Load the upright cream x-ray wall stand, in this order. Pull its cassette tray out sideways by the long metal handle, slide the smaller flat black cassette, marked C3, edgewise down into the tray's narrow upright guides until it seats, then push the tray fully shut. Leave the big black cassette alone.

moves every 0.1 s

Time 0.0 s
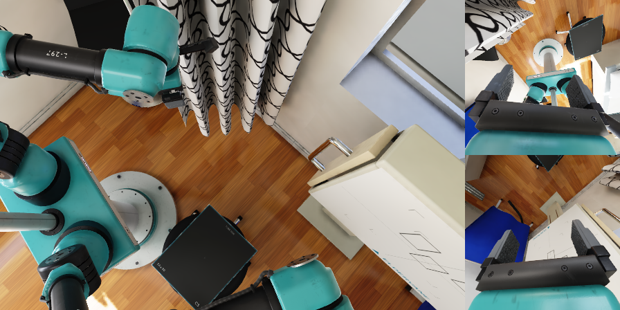C579 R538684212500600500479500598094 L468685326500600500521500402094

hold
R500504500499499500500 L502501499501500499500
R499510499499497500486 L506502497501499498460
R497521498497493500500 L513504493503498495460
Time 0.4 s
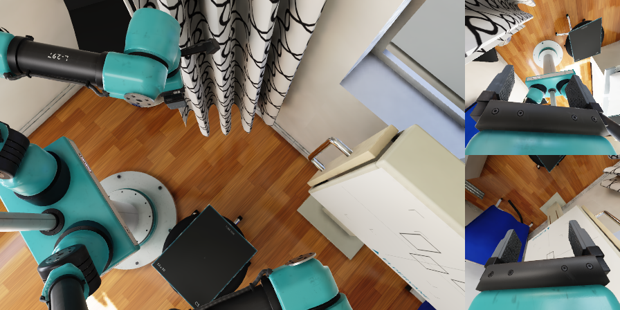C579 R538688212500600499476501597081 L470685325502600501522501402087

R496534497495489500500 L521507489505497492460
R494546494493485500500 L527510485506495490464
R493554492492482500500 L533512484507494488500
R492557491491481501500 L535512483508494487500
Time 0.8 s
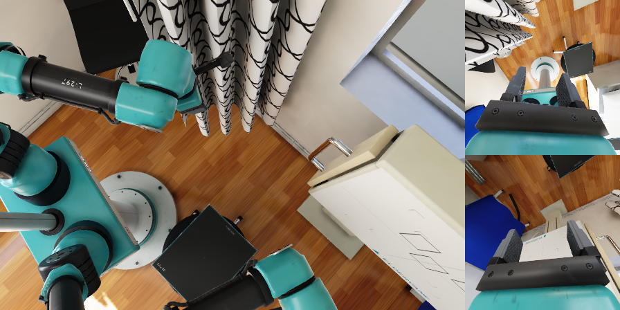C579 R536709209501599488453511588080 L482690319517598512530507405051

R492558490491482501500 L537512482509494486500
R492557488491481501500 L537511482509494485500
R492557487491481502500 L537511482508494486500
R492558487491480502500 L538512483508494485500
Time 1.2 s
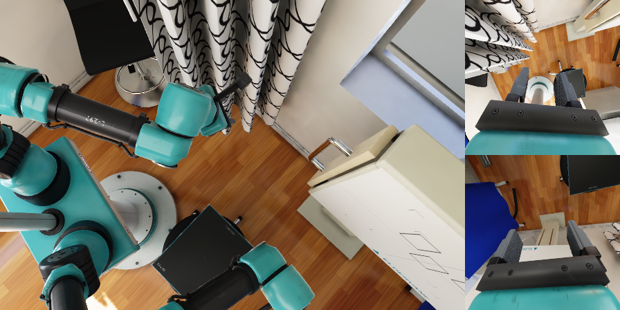C579 R532735203505597475430521568080 L499695311535590527541512409047

R492558487491479503500 L538512482508494485500
R492557488492479504500 L538512481508495485500
R493556489493479504500 L539513480507495484500
R492557489494479504500 L539513479507496484500
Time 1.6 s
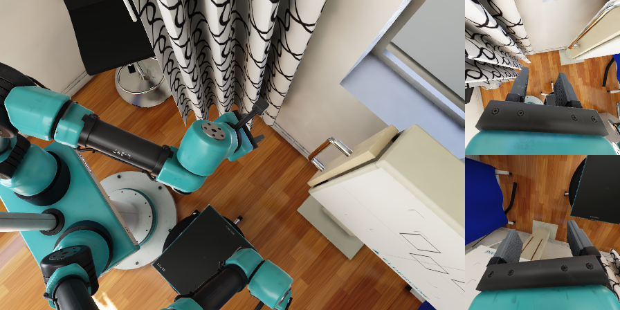C579 R529760198509593465411523539080 L515700303551576540551512415047

R491557490495478505500 L538514479507497484500
R491556492496478506500 L538514479507497484500
R491556493497478507500 L537514480506497484500
R490557493497478507500 L535515480506497483500
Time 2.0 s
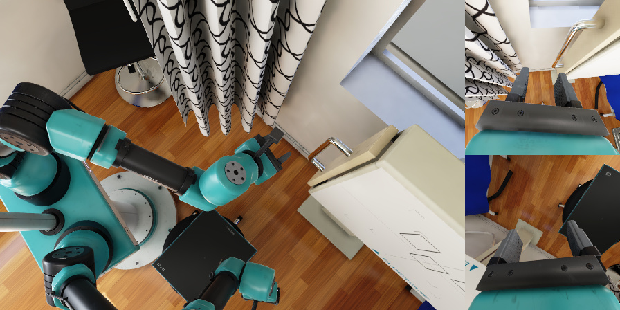C579 R526786194512592463401515505080 L532706294564558550557507418047

R489557493498478507500 L533514482506498483500
R488558494499478507500 L529513485506499485500
R487557494500478507500 L524510488505499487500
R487557493501478507500 L517507491503499490500
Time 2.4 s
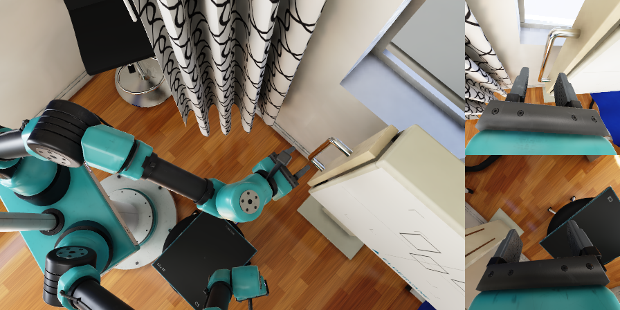C579 R520811191514593466404504472080 L544712288573539556560502420047

R487557492501478506500 L511504494502499493500
R486556491501478504500 L505501498501500496500
R485556490501478502500 L502501499
R486551490501479501500
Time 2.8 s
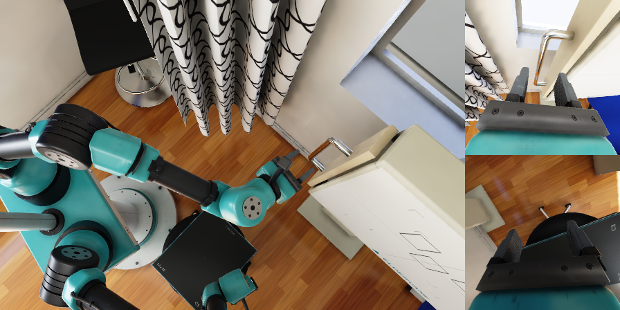C579 R514837187519594472419499442080 L546712287575534557560500420047

R489545491501481500500
R492533493501486499500 L500500501
R494522495501491499500
R497511497500495499500
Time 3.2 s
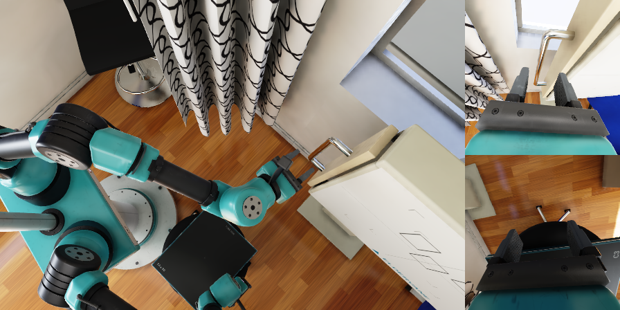C579 R511850184525594477431500428080 L546713287575534557560500420047

R499504499
hold
hold
L501500500
R499503501 L504502503
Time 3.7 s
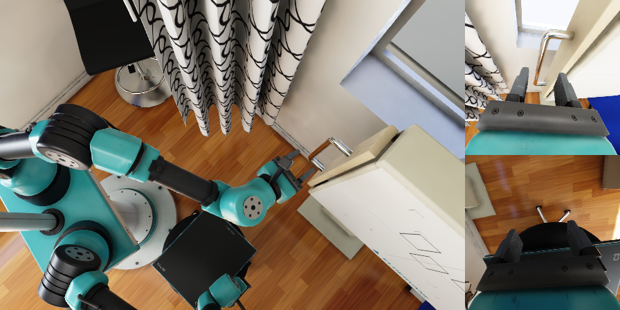C579 R511850184525594477432500427080 L546713287575534557560500420047

R497506503 L509505507
R493512506 L516508513
R490516508 L523511518
R487514510 L526513520
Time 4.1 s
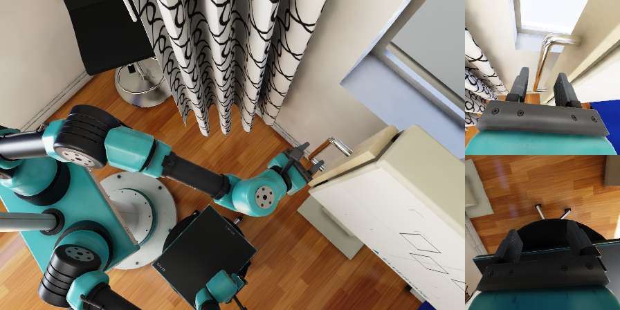C579 R507856187525594477432500427080 L554717294575535557560500420047

R484510512500501500500 L526513520
R482505513500503500500 L522511517
R479503514500504501500 L519509515
R477502514500505500500 L516506512
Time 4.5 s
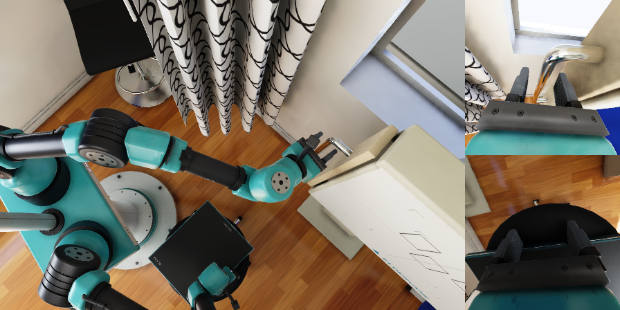C579 R499858192524594475428500430080 L564721301575535557560500420047

R477501514500506500500 L514507510
R478499514500506500500 L509504507
R478498515501505500500 L506503505501499500460
R479497514501505500500 L502501501501500500460
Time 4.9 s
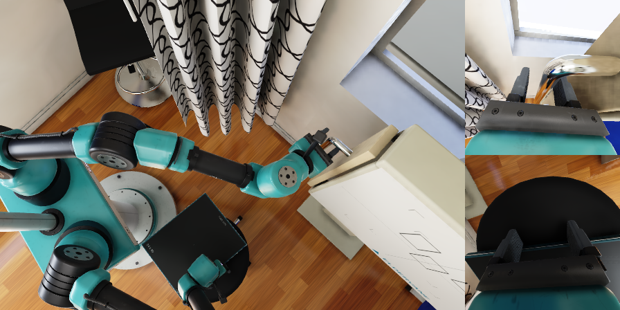C579 R489857198522594474423501436080 L567723304574534557561500421040

R482497512500504501500 L501501500500500500460
R487498509499503501500 L500498500500500500464
R492500506500502500500 L500501499500500500500
hold
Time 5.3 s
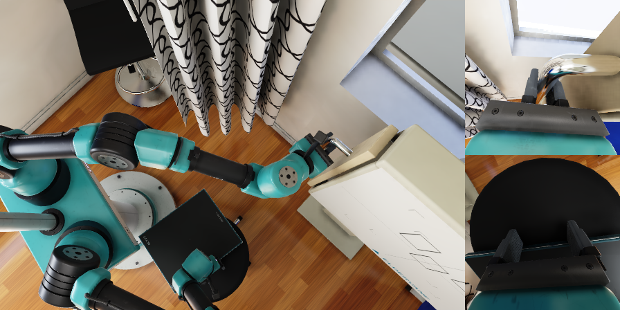C579 R484856201521594473420500440080 L568723304575534557561500420018

R499500501
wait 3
L498500501
R500499500 L496500503
R500496500 L493500506
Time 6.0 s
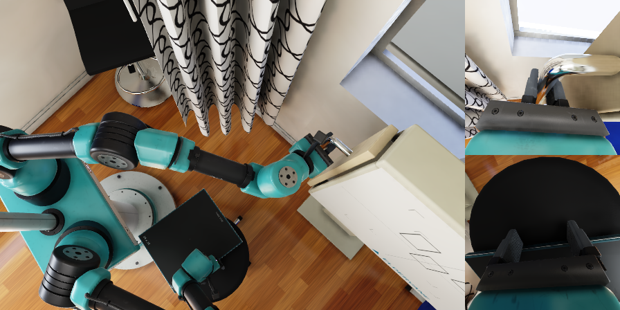C579 R484856202521594473420500440080 L567723304575534557561500420018

R501492500499500500500 L489500510
R503488501498499501500 L482500516
R506486504495498502476 L476500521
R509489512491496504500 L472500526
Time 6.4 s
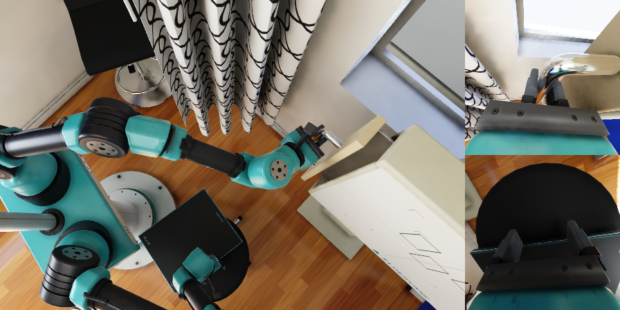C579 R485852202520593470421497439076 L561723310575533557561500420018

R509493521487493506500 L468500529
R505496530483491507500 L466500531
R499498537481489509500 L465501532
R491497540480488510500 L465501532
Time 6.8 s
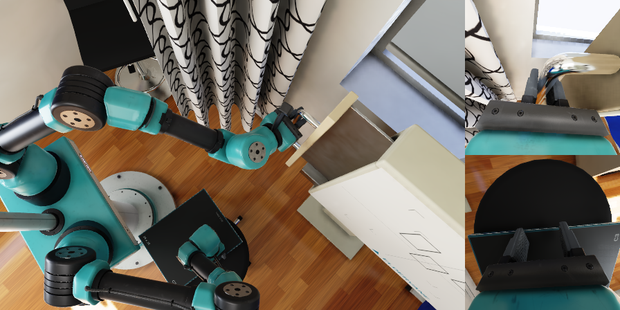C579 R487849215515586451431474432056 L547723323575533557560500420018

R483494541481488510500 L465501532
R476492539481487510500 L465501532
R471491537481487509500 L464501532
R469490534482486509500 L464501532
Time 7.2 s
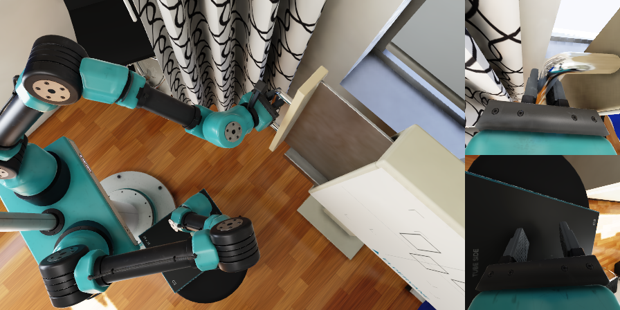C579 R477846232516570431450445433056 L533723336576532557560500420018

R468490531482485509500 L464501532
R467492529481485508500 L464501532
R468493526482485506500 L464501532
R470495525482485506500 L463501532
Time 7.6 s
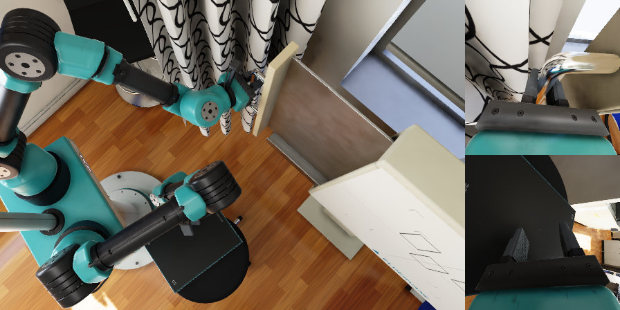C579 R462842245526551418472423443056 L518723350576532557560500420018

R471498525482485506500 L464501532
R470502526482484506500 L463501532
R470506526482484505500 L463501531
R470512527482485505500 L465501530
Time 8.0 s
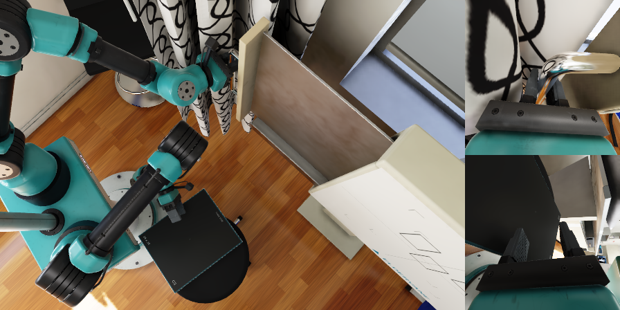C579 R449843256543530415491408463056 L504723363576532557560500420018

R469518528482486505500 L467501528
R471521526483488505500 L470501525
R475521522486490505500 L475502520
R481517516490493504500 L480502516
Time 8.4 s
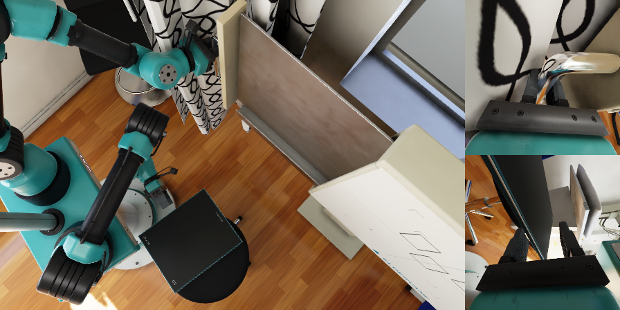C579 R436852267557512419503401487056 L492723374576533557560500420018

R488512510494496502500 L484502511
R495506505497499501500 L489502507
L492502504
hold
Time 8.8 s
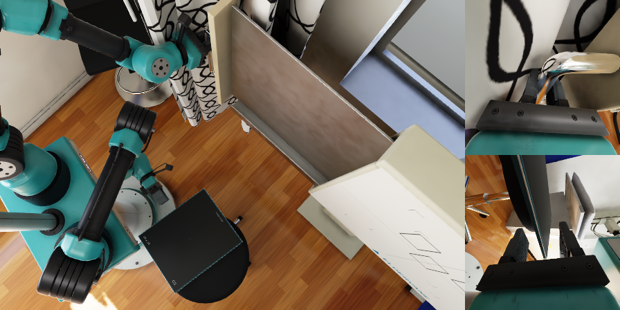C579 R433855270560508420505400493056 L488723377575533557560500420018

hold
hold
hold
hold
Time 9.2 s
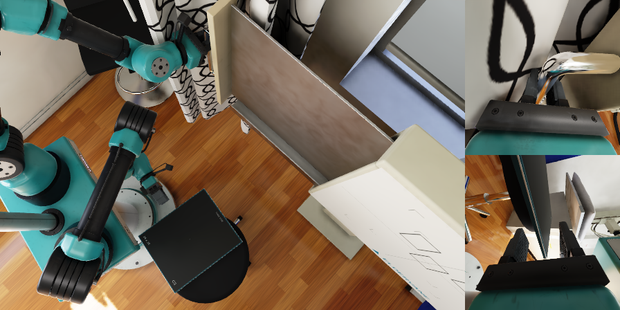C579 R433855270560509420505400493056 L488723378575533557561500420018

hold
hold
hold
hold
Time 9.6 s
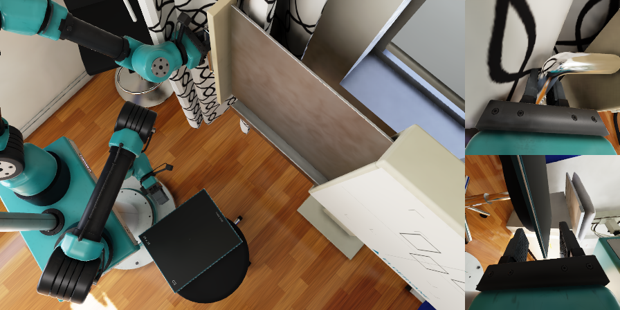C579 R433855270560509420505400493056 L488723378575533557561500421018

hold
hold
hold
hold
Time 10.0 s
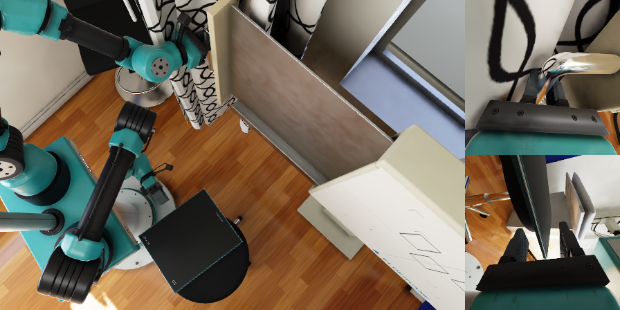C579 R433855270560509420505400493056 L488723378575533557561500421018

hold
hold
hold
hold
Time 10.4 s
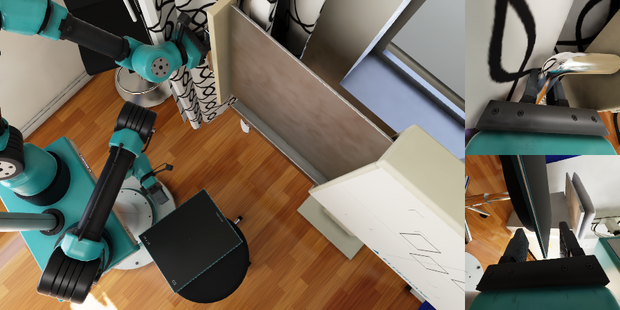C579 R433855270560509420505400493056 L488723378575533557561500421018

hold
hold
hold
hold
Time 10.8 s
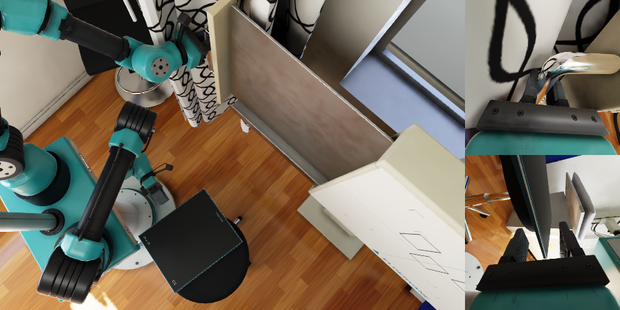C579 R433855270560509420505400493056 L488723378575533557561500421018

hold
L497501499
hold
hold
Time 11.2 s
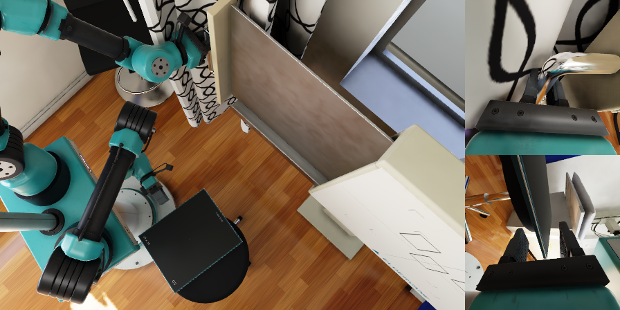C579 R433855270560509420505400493056 L488723378575533557561500421018

R500500499
R502502496499500499500
R506505491498500498500
R511509484496500498500
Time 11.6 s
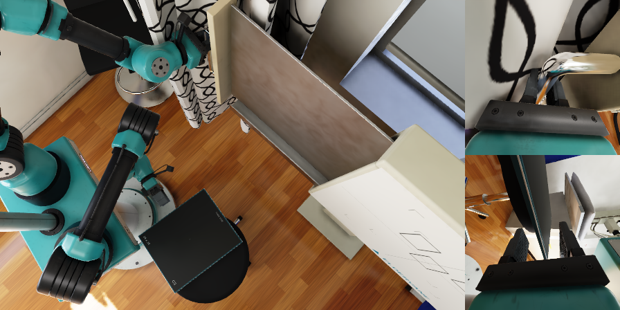C579 R434856268560507420504400494056 L488723378575533557561500421018

R514511478496500497500
R516508476497500497500
R516505477498500498500
R515502479
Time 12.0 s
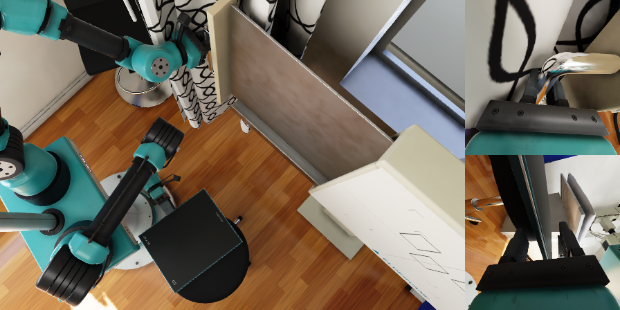C579 R441859258559500420500400499056 L488723378575533557561500421018

R513500481
R510500486
R506500491
R502500496
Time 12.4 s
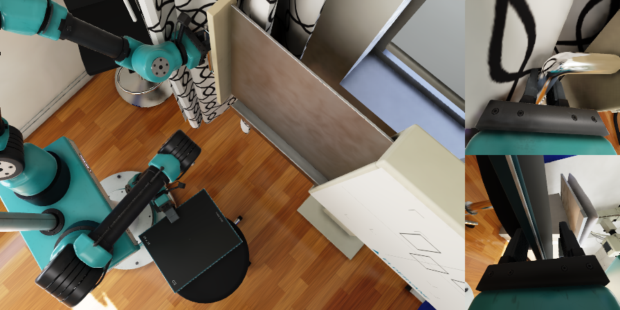C579 R446859252560500420500400499056 L488723378575533557561500421018

hold
R500500500 L497501499
R500500500500500500460
R500500500500500500460
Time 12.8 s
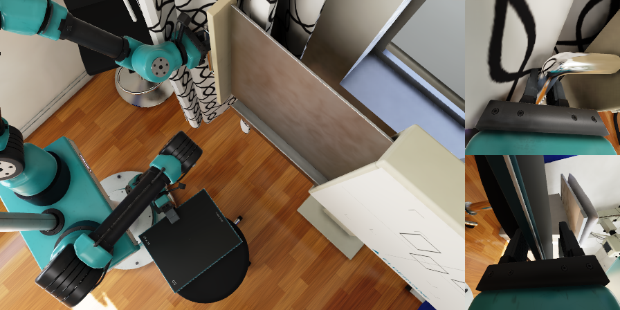C579 R446859251560500420500400499052 L488723378575533557561500421018

R500500500500500500460
R500500500500500500460
R500500500500500500466
hold
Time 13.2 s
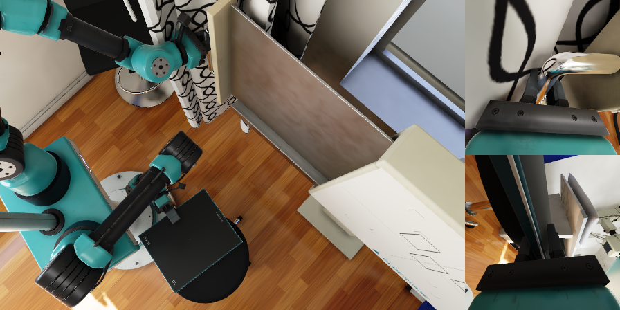C579 R446860251560500420500400499017 L488723378575533557561500421018

hold
hold
hold
hold
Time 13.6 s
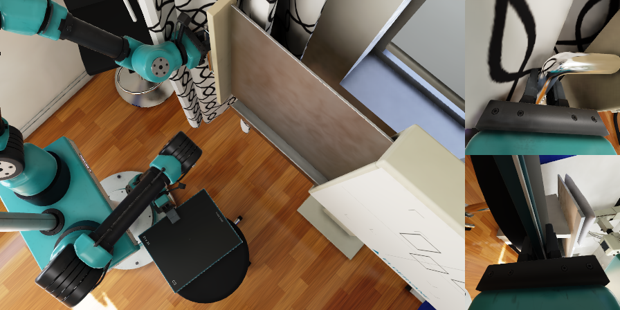C579 R446859251560497420497400502015 L488723378575533557561500421018

hold
hold
hold
hold
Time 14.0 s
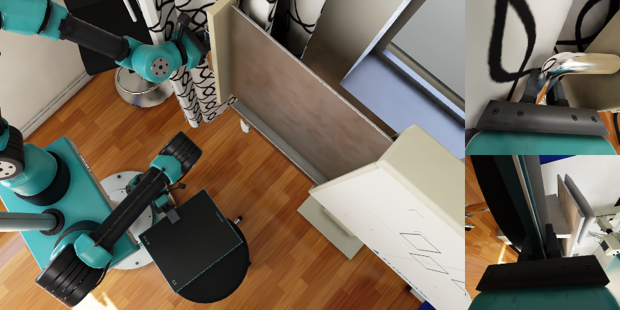C579 R446859251560497420497400502015 L488723378575533557561500421018

hold
hold
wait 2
R500498500
R500493500
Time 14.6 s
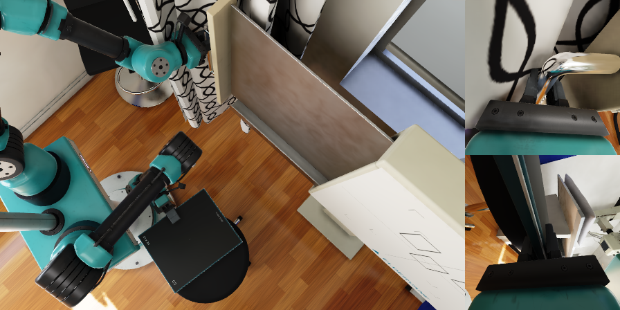C579 R446859251560497420498400501014 L488723378575533557561500421018

R500485500
R501476501
R503467503500502499500 L498501499
R507460506500505498500
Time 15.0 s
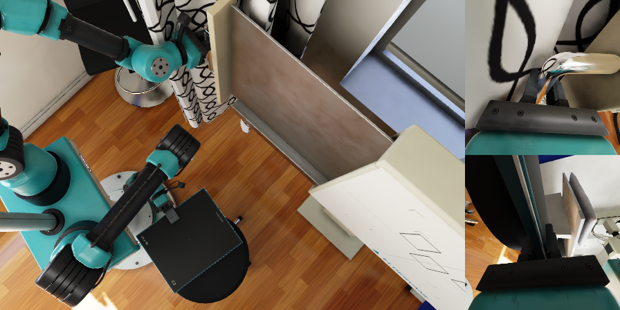C579 R446850252558506419503400495014 L488723378575533557561500421018

R512455511504508498500
R517452515508511497500
R522451519510513497500 L499501499
R525451521512514497500
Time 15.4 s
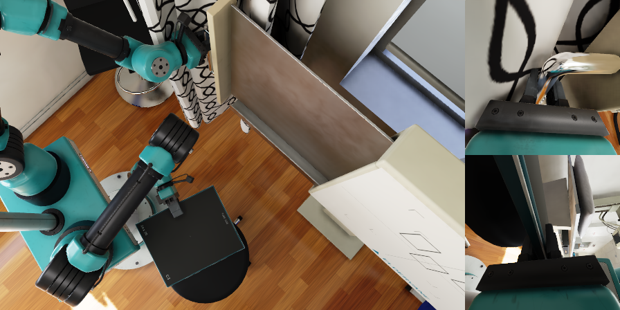C579 R453830258543520412502402479014 L488723378575533557561500421018

R526450522514514496500 L499500500
R526449522514513494500
R527448522514512494500
R527447521514511494500 L500500499
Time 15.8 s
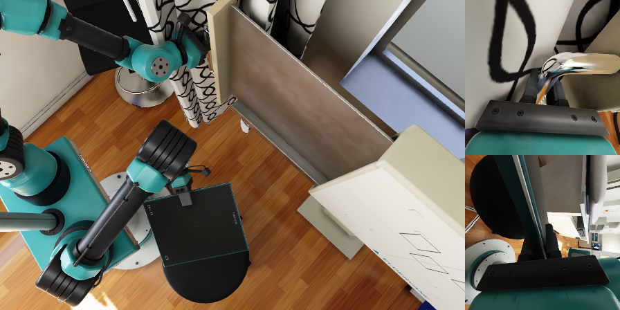C579 R464809268524544413491412453014 L488723378575533557561500421018

R527447518514511494500
R528446517515512493500
R528447516515512493500
R528447516515511493500
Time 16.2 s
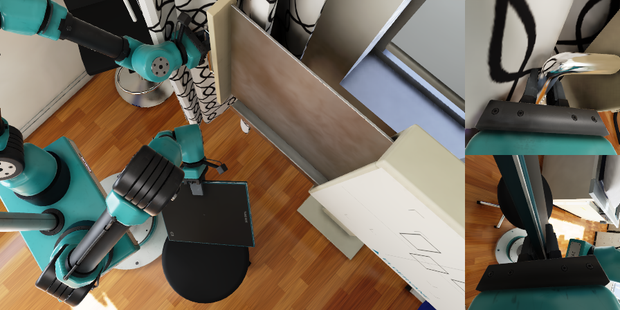C579 R476786276512565425474429434014 L488723378575534557561500421018

R529447516516511494500
R529447515516511494500
R531447516517511493500
R531449517518510493500
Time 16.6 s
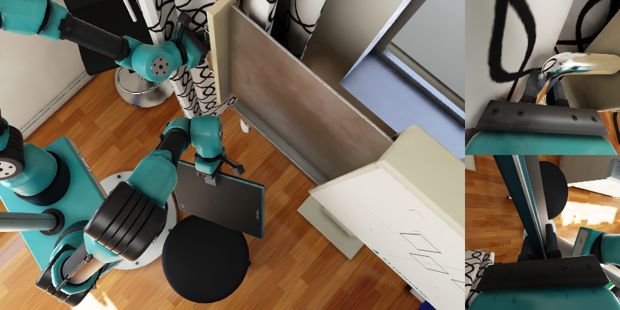C579 R489763283505584446456454423014 L488723378575534557561500421018

R532450518519510494500
R532452520519509494500
R534454523519508493500
R535456525519507493500
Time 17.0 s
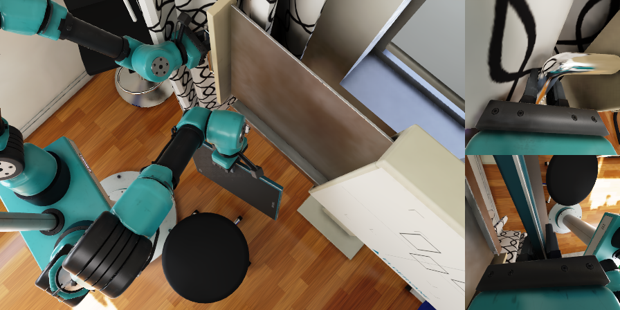C579 R503743293506597476442484420014 L488723378575534557561500421018

R536457528520506493500
R536459530521506493500
R533464529519505493500
R530470526516504493500
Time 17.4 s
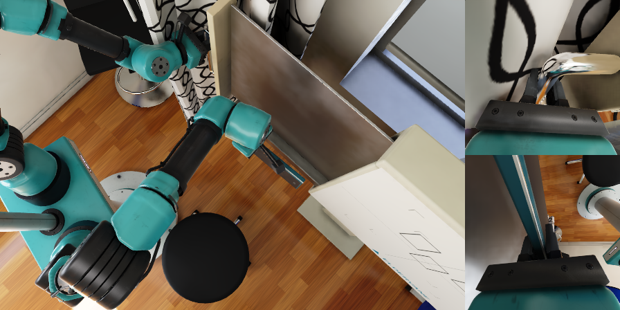C579 R518726305513599508435515425014 L488723378575534557561500421018

R522479520511502495500
R513486513507501496500
R506493506
R502496502
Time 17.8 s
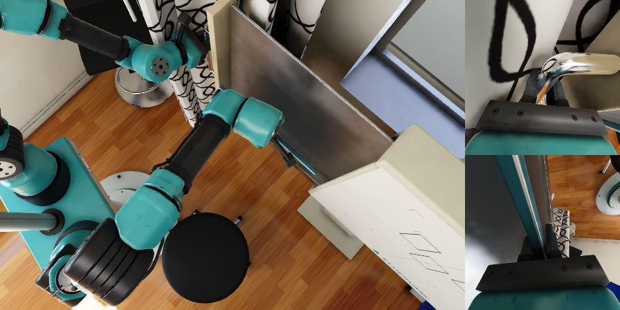C579 R524720312518596520434527429014 L488723378575534557561500421018

hold
hold
R500500500
R501503501500500500500
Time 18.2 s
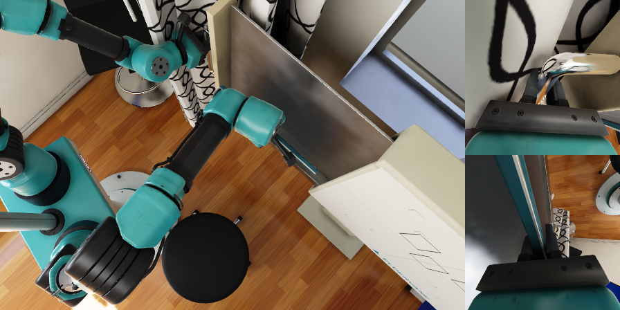C579 R524721312518596519434527429014 L488723378575534557561500421018

R503508503499500501500
R505512505499500501500
R506513505499500501500
R505512505498500502500
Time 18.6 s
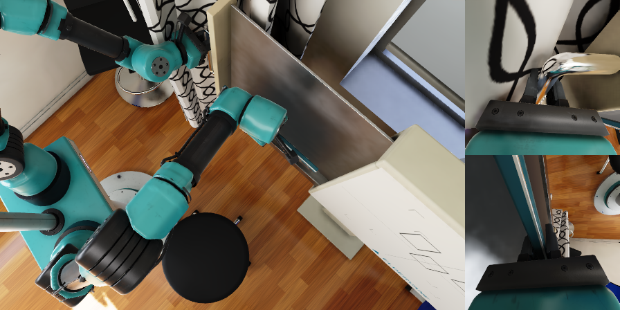C579 R526727314515597517434523429014 L488723378575534557561500421018

R504510505497500503500
R504509505497500502500
R504508504498500502500
R504508504498500502500
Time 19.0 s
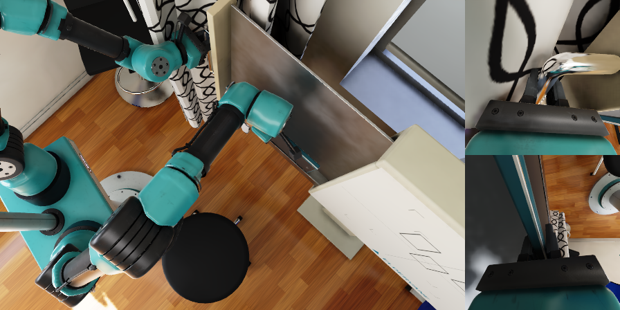C579 R528732316511599512433516428014 L488723378575534557561500421018

R503507503498500501500
R502506502499500501500
R501505500499500501500
R501505500
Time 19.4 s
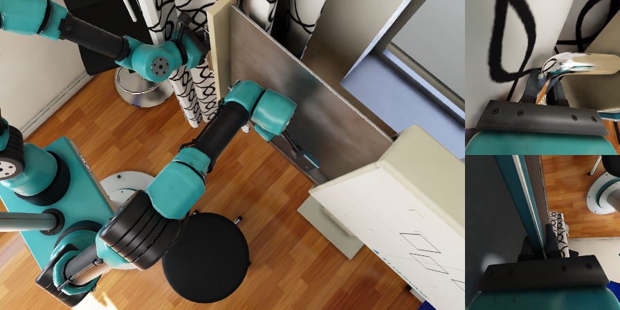C579 R529736317509599510433513427014 L488723378575534557561500421018

R500504500
R500502500
R500501500498500500500
hold
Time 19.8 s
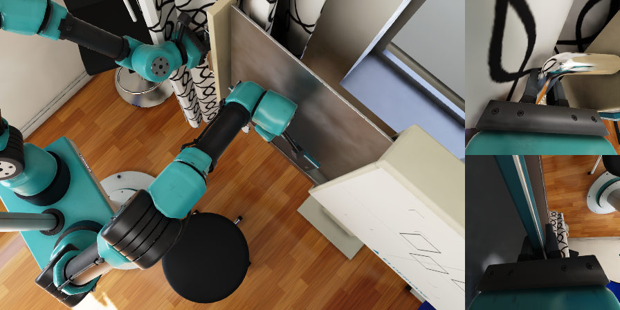C579 R530737317508599510433513427014 L488723378575534557561500421018

hold
hold
R500496500500500500500
hold
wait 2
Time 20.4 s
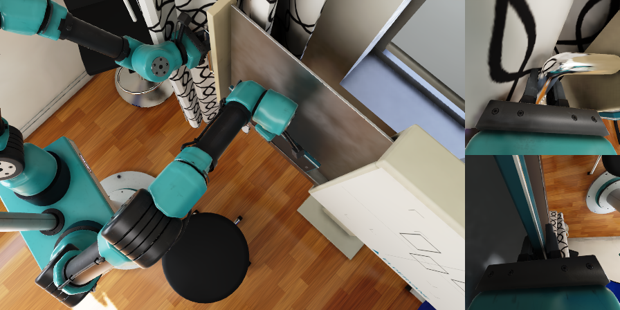C579 R530737317508599510433513427014 L488723378575534557561500421018

hold
R500500500500500500521
hold
hold
hold
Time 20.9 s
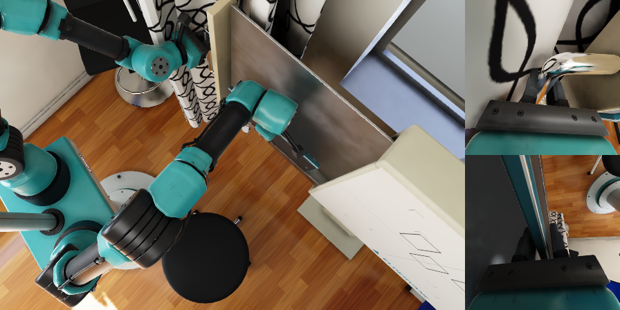C579 R530737317508599510433513427032 L488723378575534557561500421018

hold
hold
R500501500500500499500
R500501500500500497500
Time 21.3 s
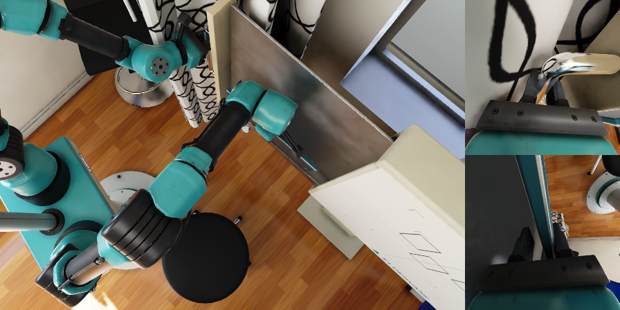C579 R530737317508599510433513427035 L488723378575534557561500421018

R501499500501501495500
R502493501502502491500
R503488501504502486500
R504486502505502484500
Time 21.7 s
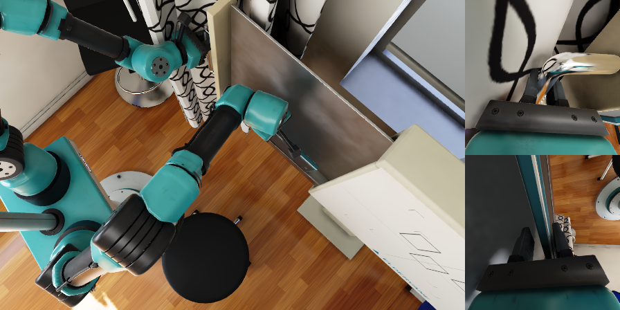C579 R531735318522597513434525429035 L488723378575534557561500421018

R504487502505503484500
R503490501504504484500
R503493500504504484500
R502495500504505484500
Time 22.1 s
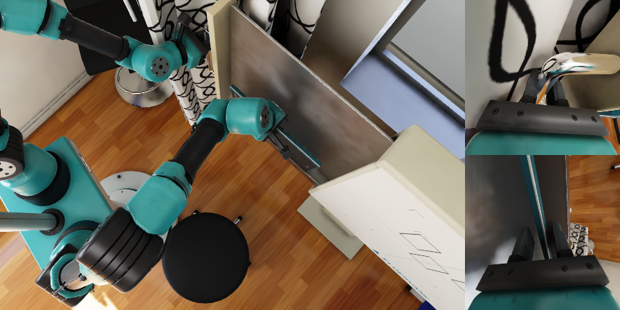C579 R532730318546587517439545435035 L488723378575534557561500421018

R502495500503505484500
R502495501503505484500
R503496501505506485500
R504496501506506485500
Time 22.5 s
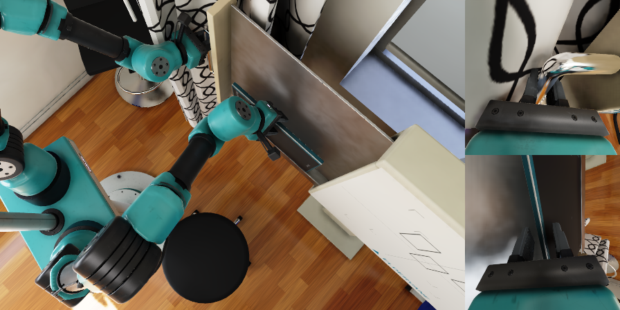C579 R533728318567572517446563444035 L488723378575534557561500421018

R505497501507505485500
R504498502507505485500
R504498502508506486500
R504498503508505487500
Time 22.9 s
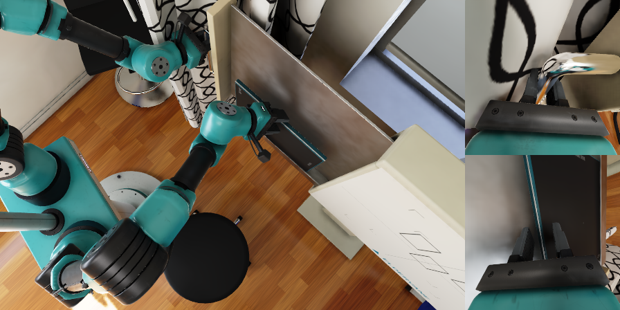C579 R535727319583553518458579456035 L488723378575534557561500421018

R504499503508504487500
R504499503509504488500
R504499503509503489500
R504500503508502490500
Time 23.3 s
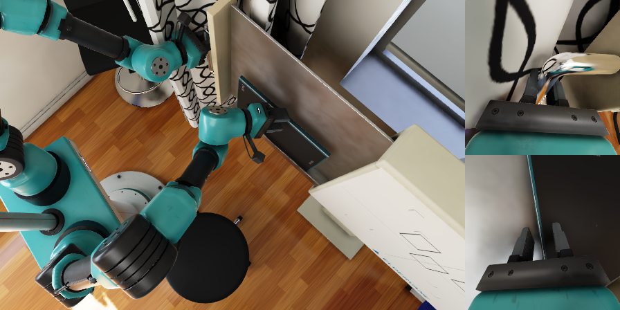C579 R537726320592535519471591470035 L488723378575534557561500421018

R504501503507502492500
R503500502506502494500
R502500501504501496500
hold
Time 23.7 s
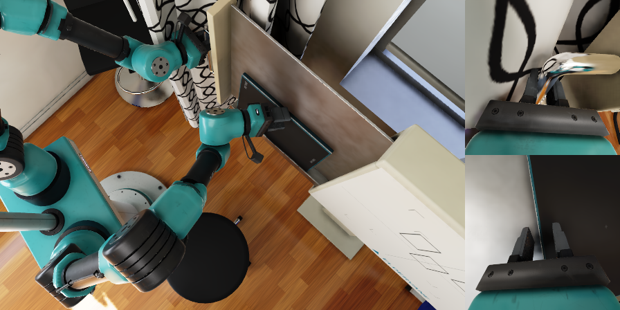C579 R538726321595524519480596479035 L488723378575534557561500421018

hold
R499499500
R496499499
R492498498
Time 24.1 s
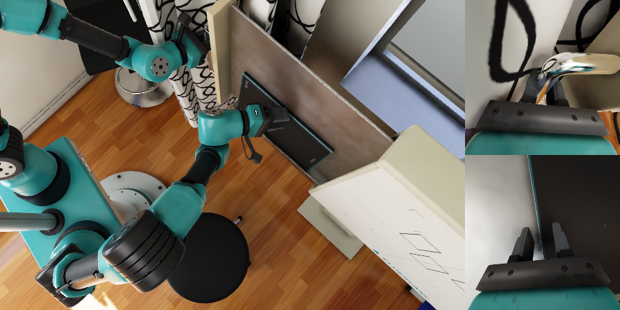C579 R537726321595524519480596479035 L488723378575534557561500421018

R485496496
R479495493499501500540
R477495484498501502540
R477497474496500504540
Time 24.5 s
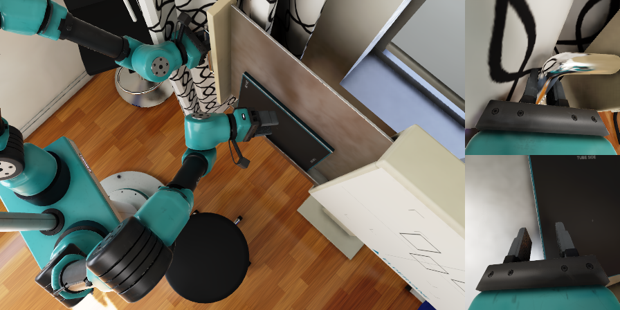C579 R528724316595526518478595477050 L488723378575534557561500421018

R479498464495500505540
R480500458494500506540
R481500456493500506500
R483500460494500506500
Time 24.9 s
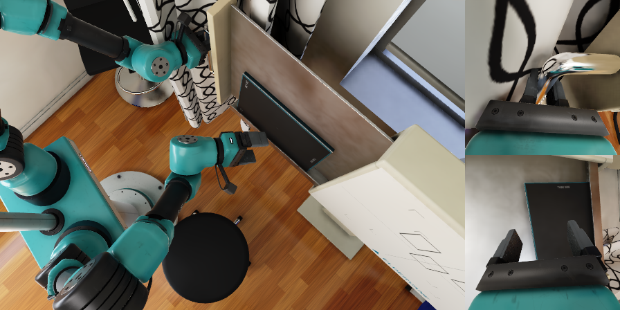C579 R519724298592536515471590468086 L488723378575534557561500421018

R488500470496500505500
R493500481497500503500
R497500492
R499500498
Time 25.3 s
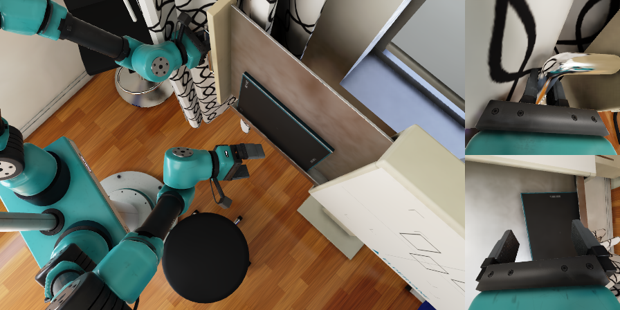C579 R517724290591540514467588465094 L488723378575534557561500421018

hold
hold
R503500495500501500500 L503500496
R506500488500503500500 L509500491
R510499477500505500500 L518500482
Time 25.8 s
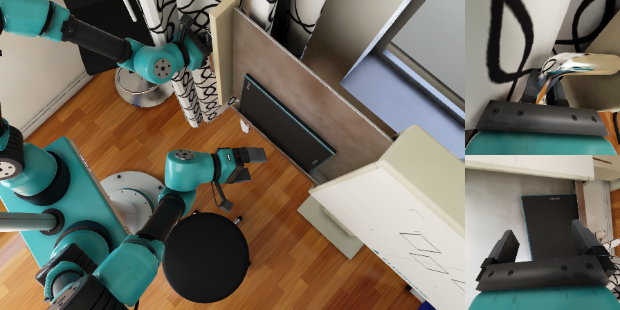C579 R518724287591540511466588466094 L490723376575534557561500421018

R514499467500507500500 L526500474
R518498457501509500500 L533500468
R519498452501510500500 L536500465
R517497449500510499500 L538500464
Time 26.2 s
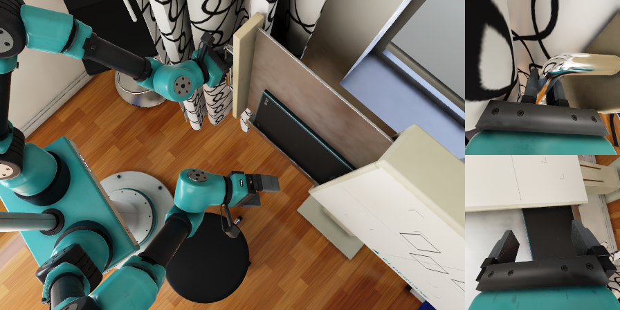C579 R526723267592539499462588471094 L504723363574534558562500421018

R515497448500511499500 L538500463
R513497448500511500500 L538500463
R511497448499511500500 L538500463
R508497447499511499500 L538500464
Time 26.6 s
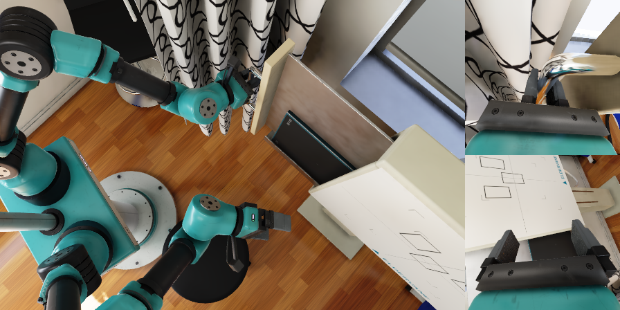C579 R532721244591538484459588477094 L520723348574535558562500421018

R506496446499511499500 L539500463
R504496445499511499500 L539500464
R501496447499511499500 L538500464
R499496452499510500500 L538499464
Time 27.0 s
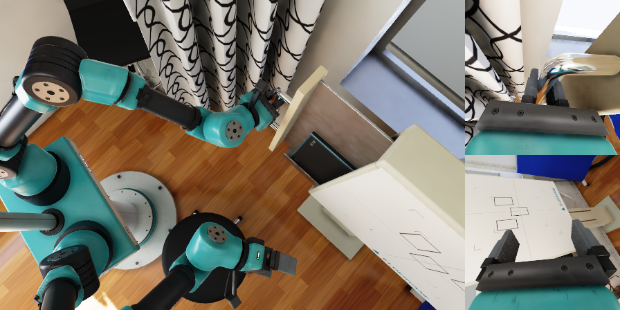C579 R534719220588537469457589483094 L536723333574535558562500421018

R499496460499509500500 L539499464
R499497472500506499500 L538499464
R499498483500504499500 L538499465
R500499492 L536499467
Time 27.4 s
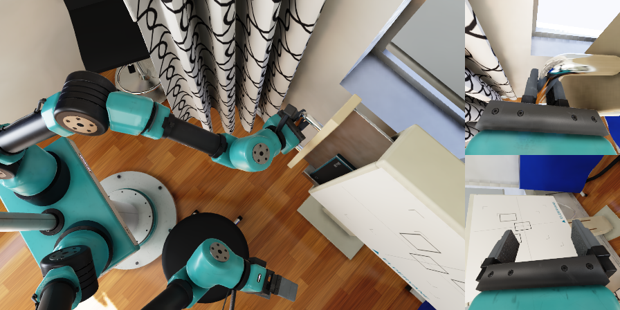C579 R533718209585536461456589486094 L553723317574536557561500421018

L534499469
L528499474
L522499479
L517499485
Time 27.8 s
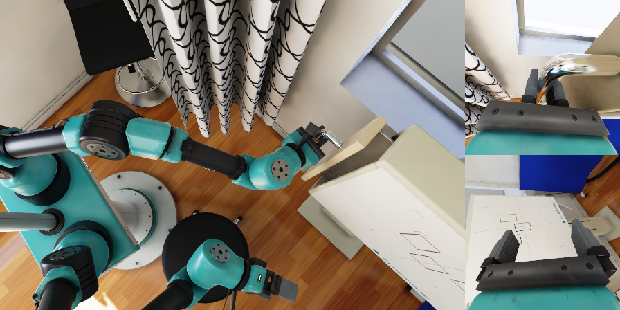C579 R533718209585536461456589486094 L563723307574536557561500421018

L514499488
L511499491
L509499492
L507499495
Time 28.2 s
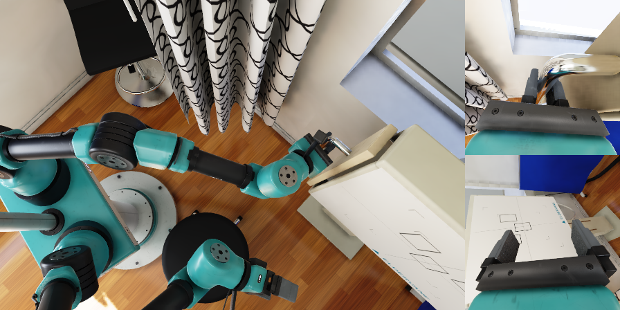C579 R533718209585536461456589486094 L567723303574536557561500421018

L504499497
L503499498
hold
L503499499
hold
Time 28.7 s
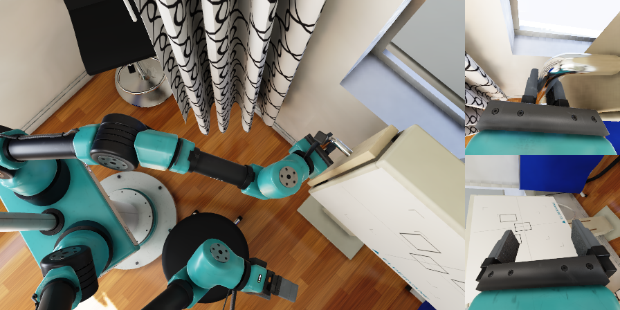C579 R533718209585536461456589486094 L567723303574535557561500421018

hold
hold
L500500500500500500500
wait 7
L500500500500500500530
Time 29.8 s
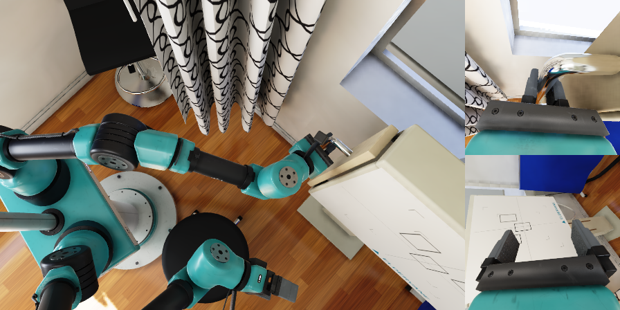C579 R533718209585536461456589486094 L567723303574535557561500421018

hold
hold
hold
hold
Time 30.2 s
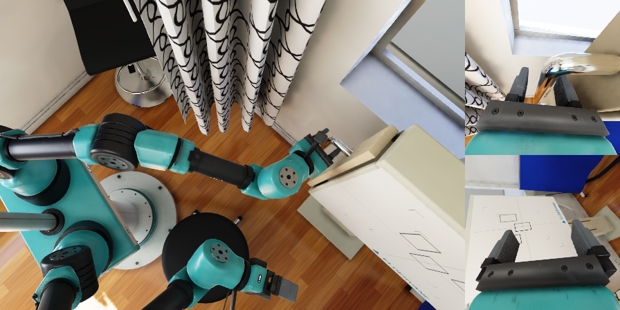C579 R533718209585536461456589486094 L567723303574535557561500421048

hold
hold
L499498498
L496496494501501499500
L490494491
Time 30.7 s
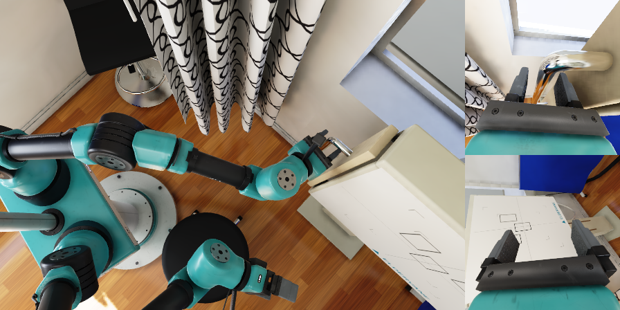C579 R533718209585536461456589486094 L566722302575534557560500420048

L483493490
L478492488
L474490487
L471489486
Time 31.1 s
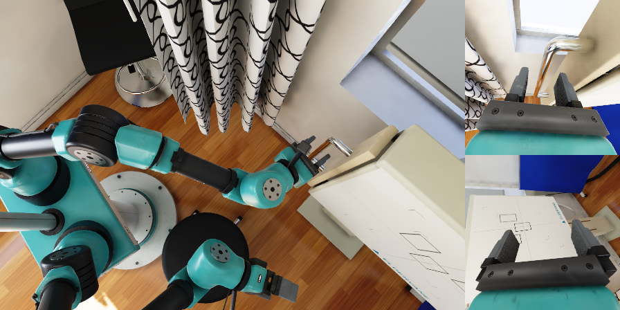C579 R533718209585536461456589486094 L556718296575534557560500420048

L469488486
L470490488
L473490489
L481493493
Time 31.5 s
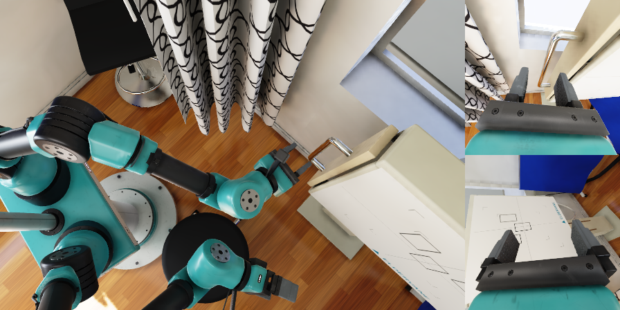C579 R533718209585536461456589486094 L543713291575534557560500420048

L489496496
L495499497
hold
hold
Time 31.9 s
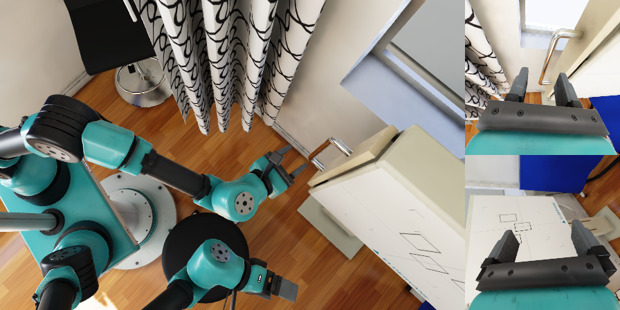C579 R533718209585536461456589486094 L541713290575534557560500420048

hold
hold
hold
hold
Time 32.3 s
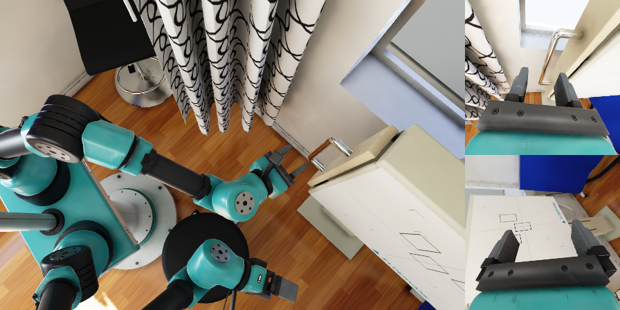C579 R533718209585536461456589486094 L541713290575534557560500420048

hold
hold
hold
hold
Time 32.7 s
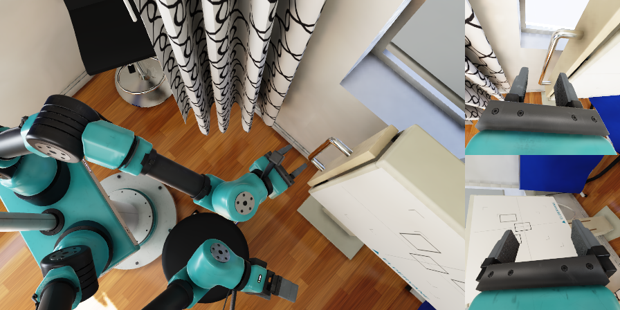C579 R533718209585536461456589486094 L541713290575534557560500420048

done
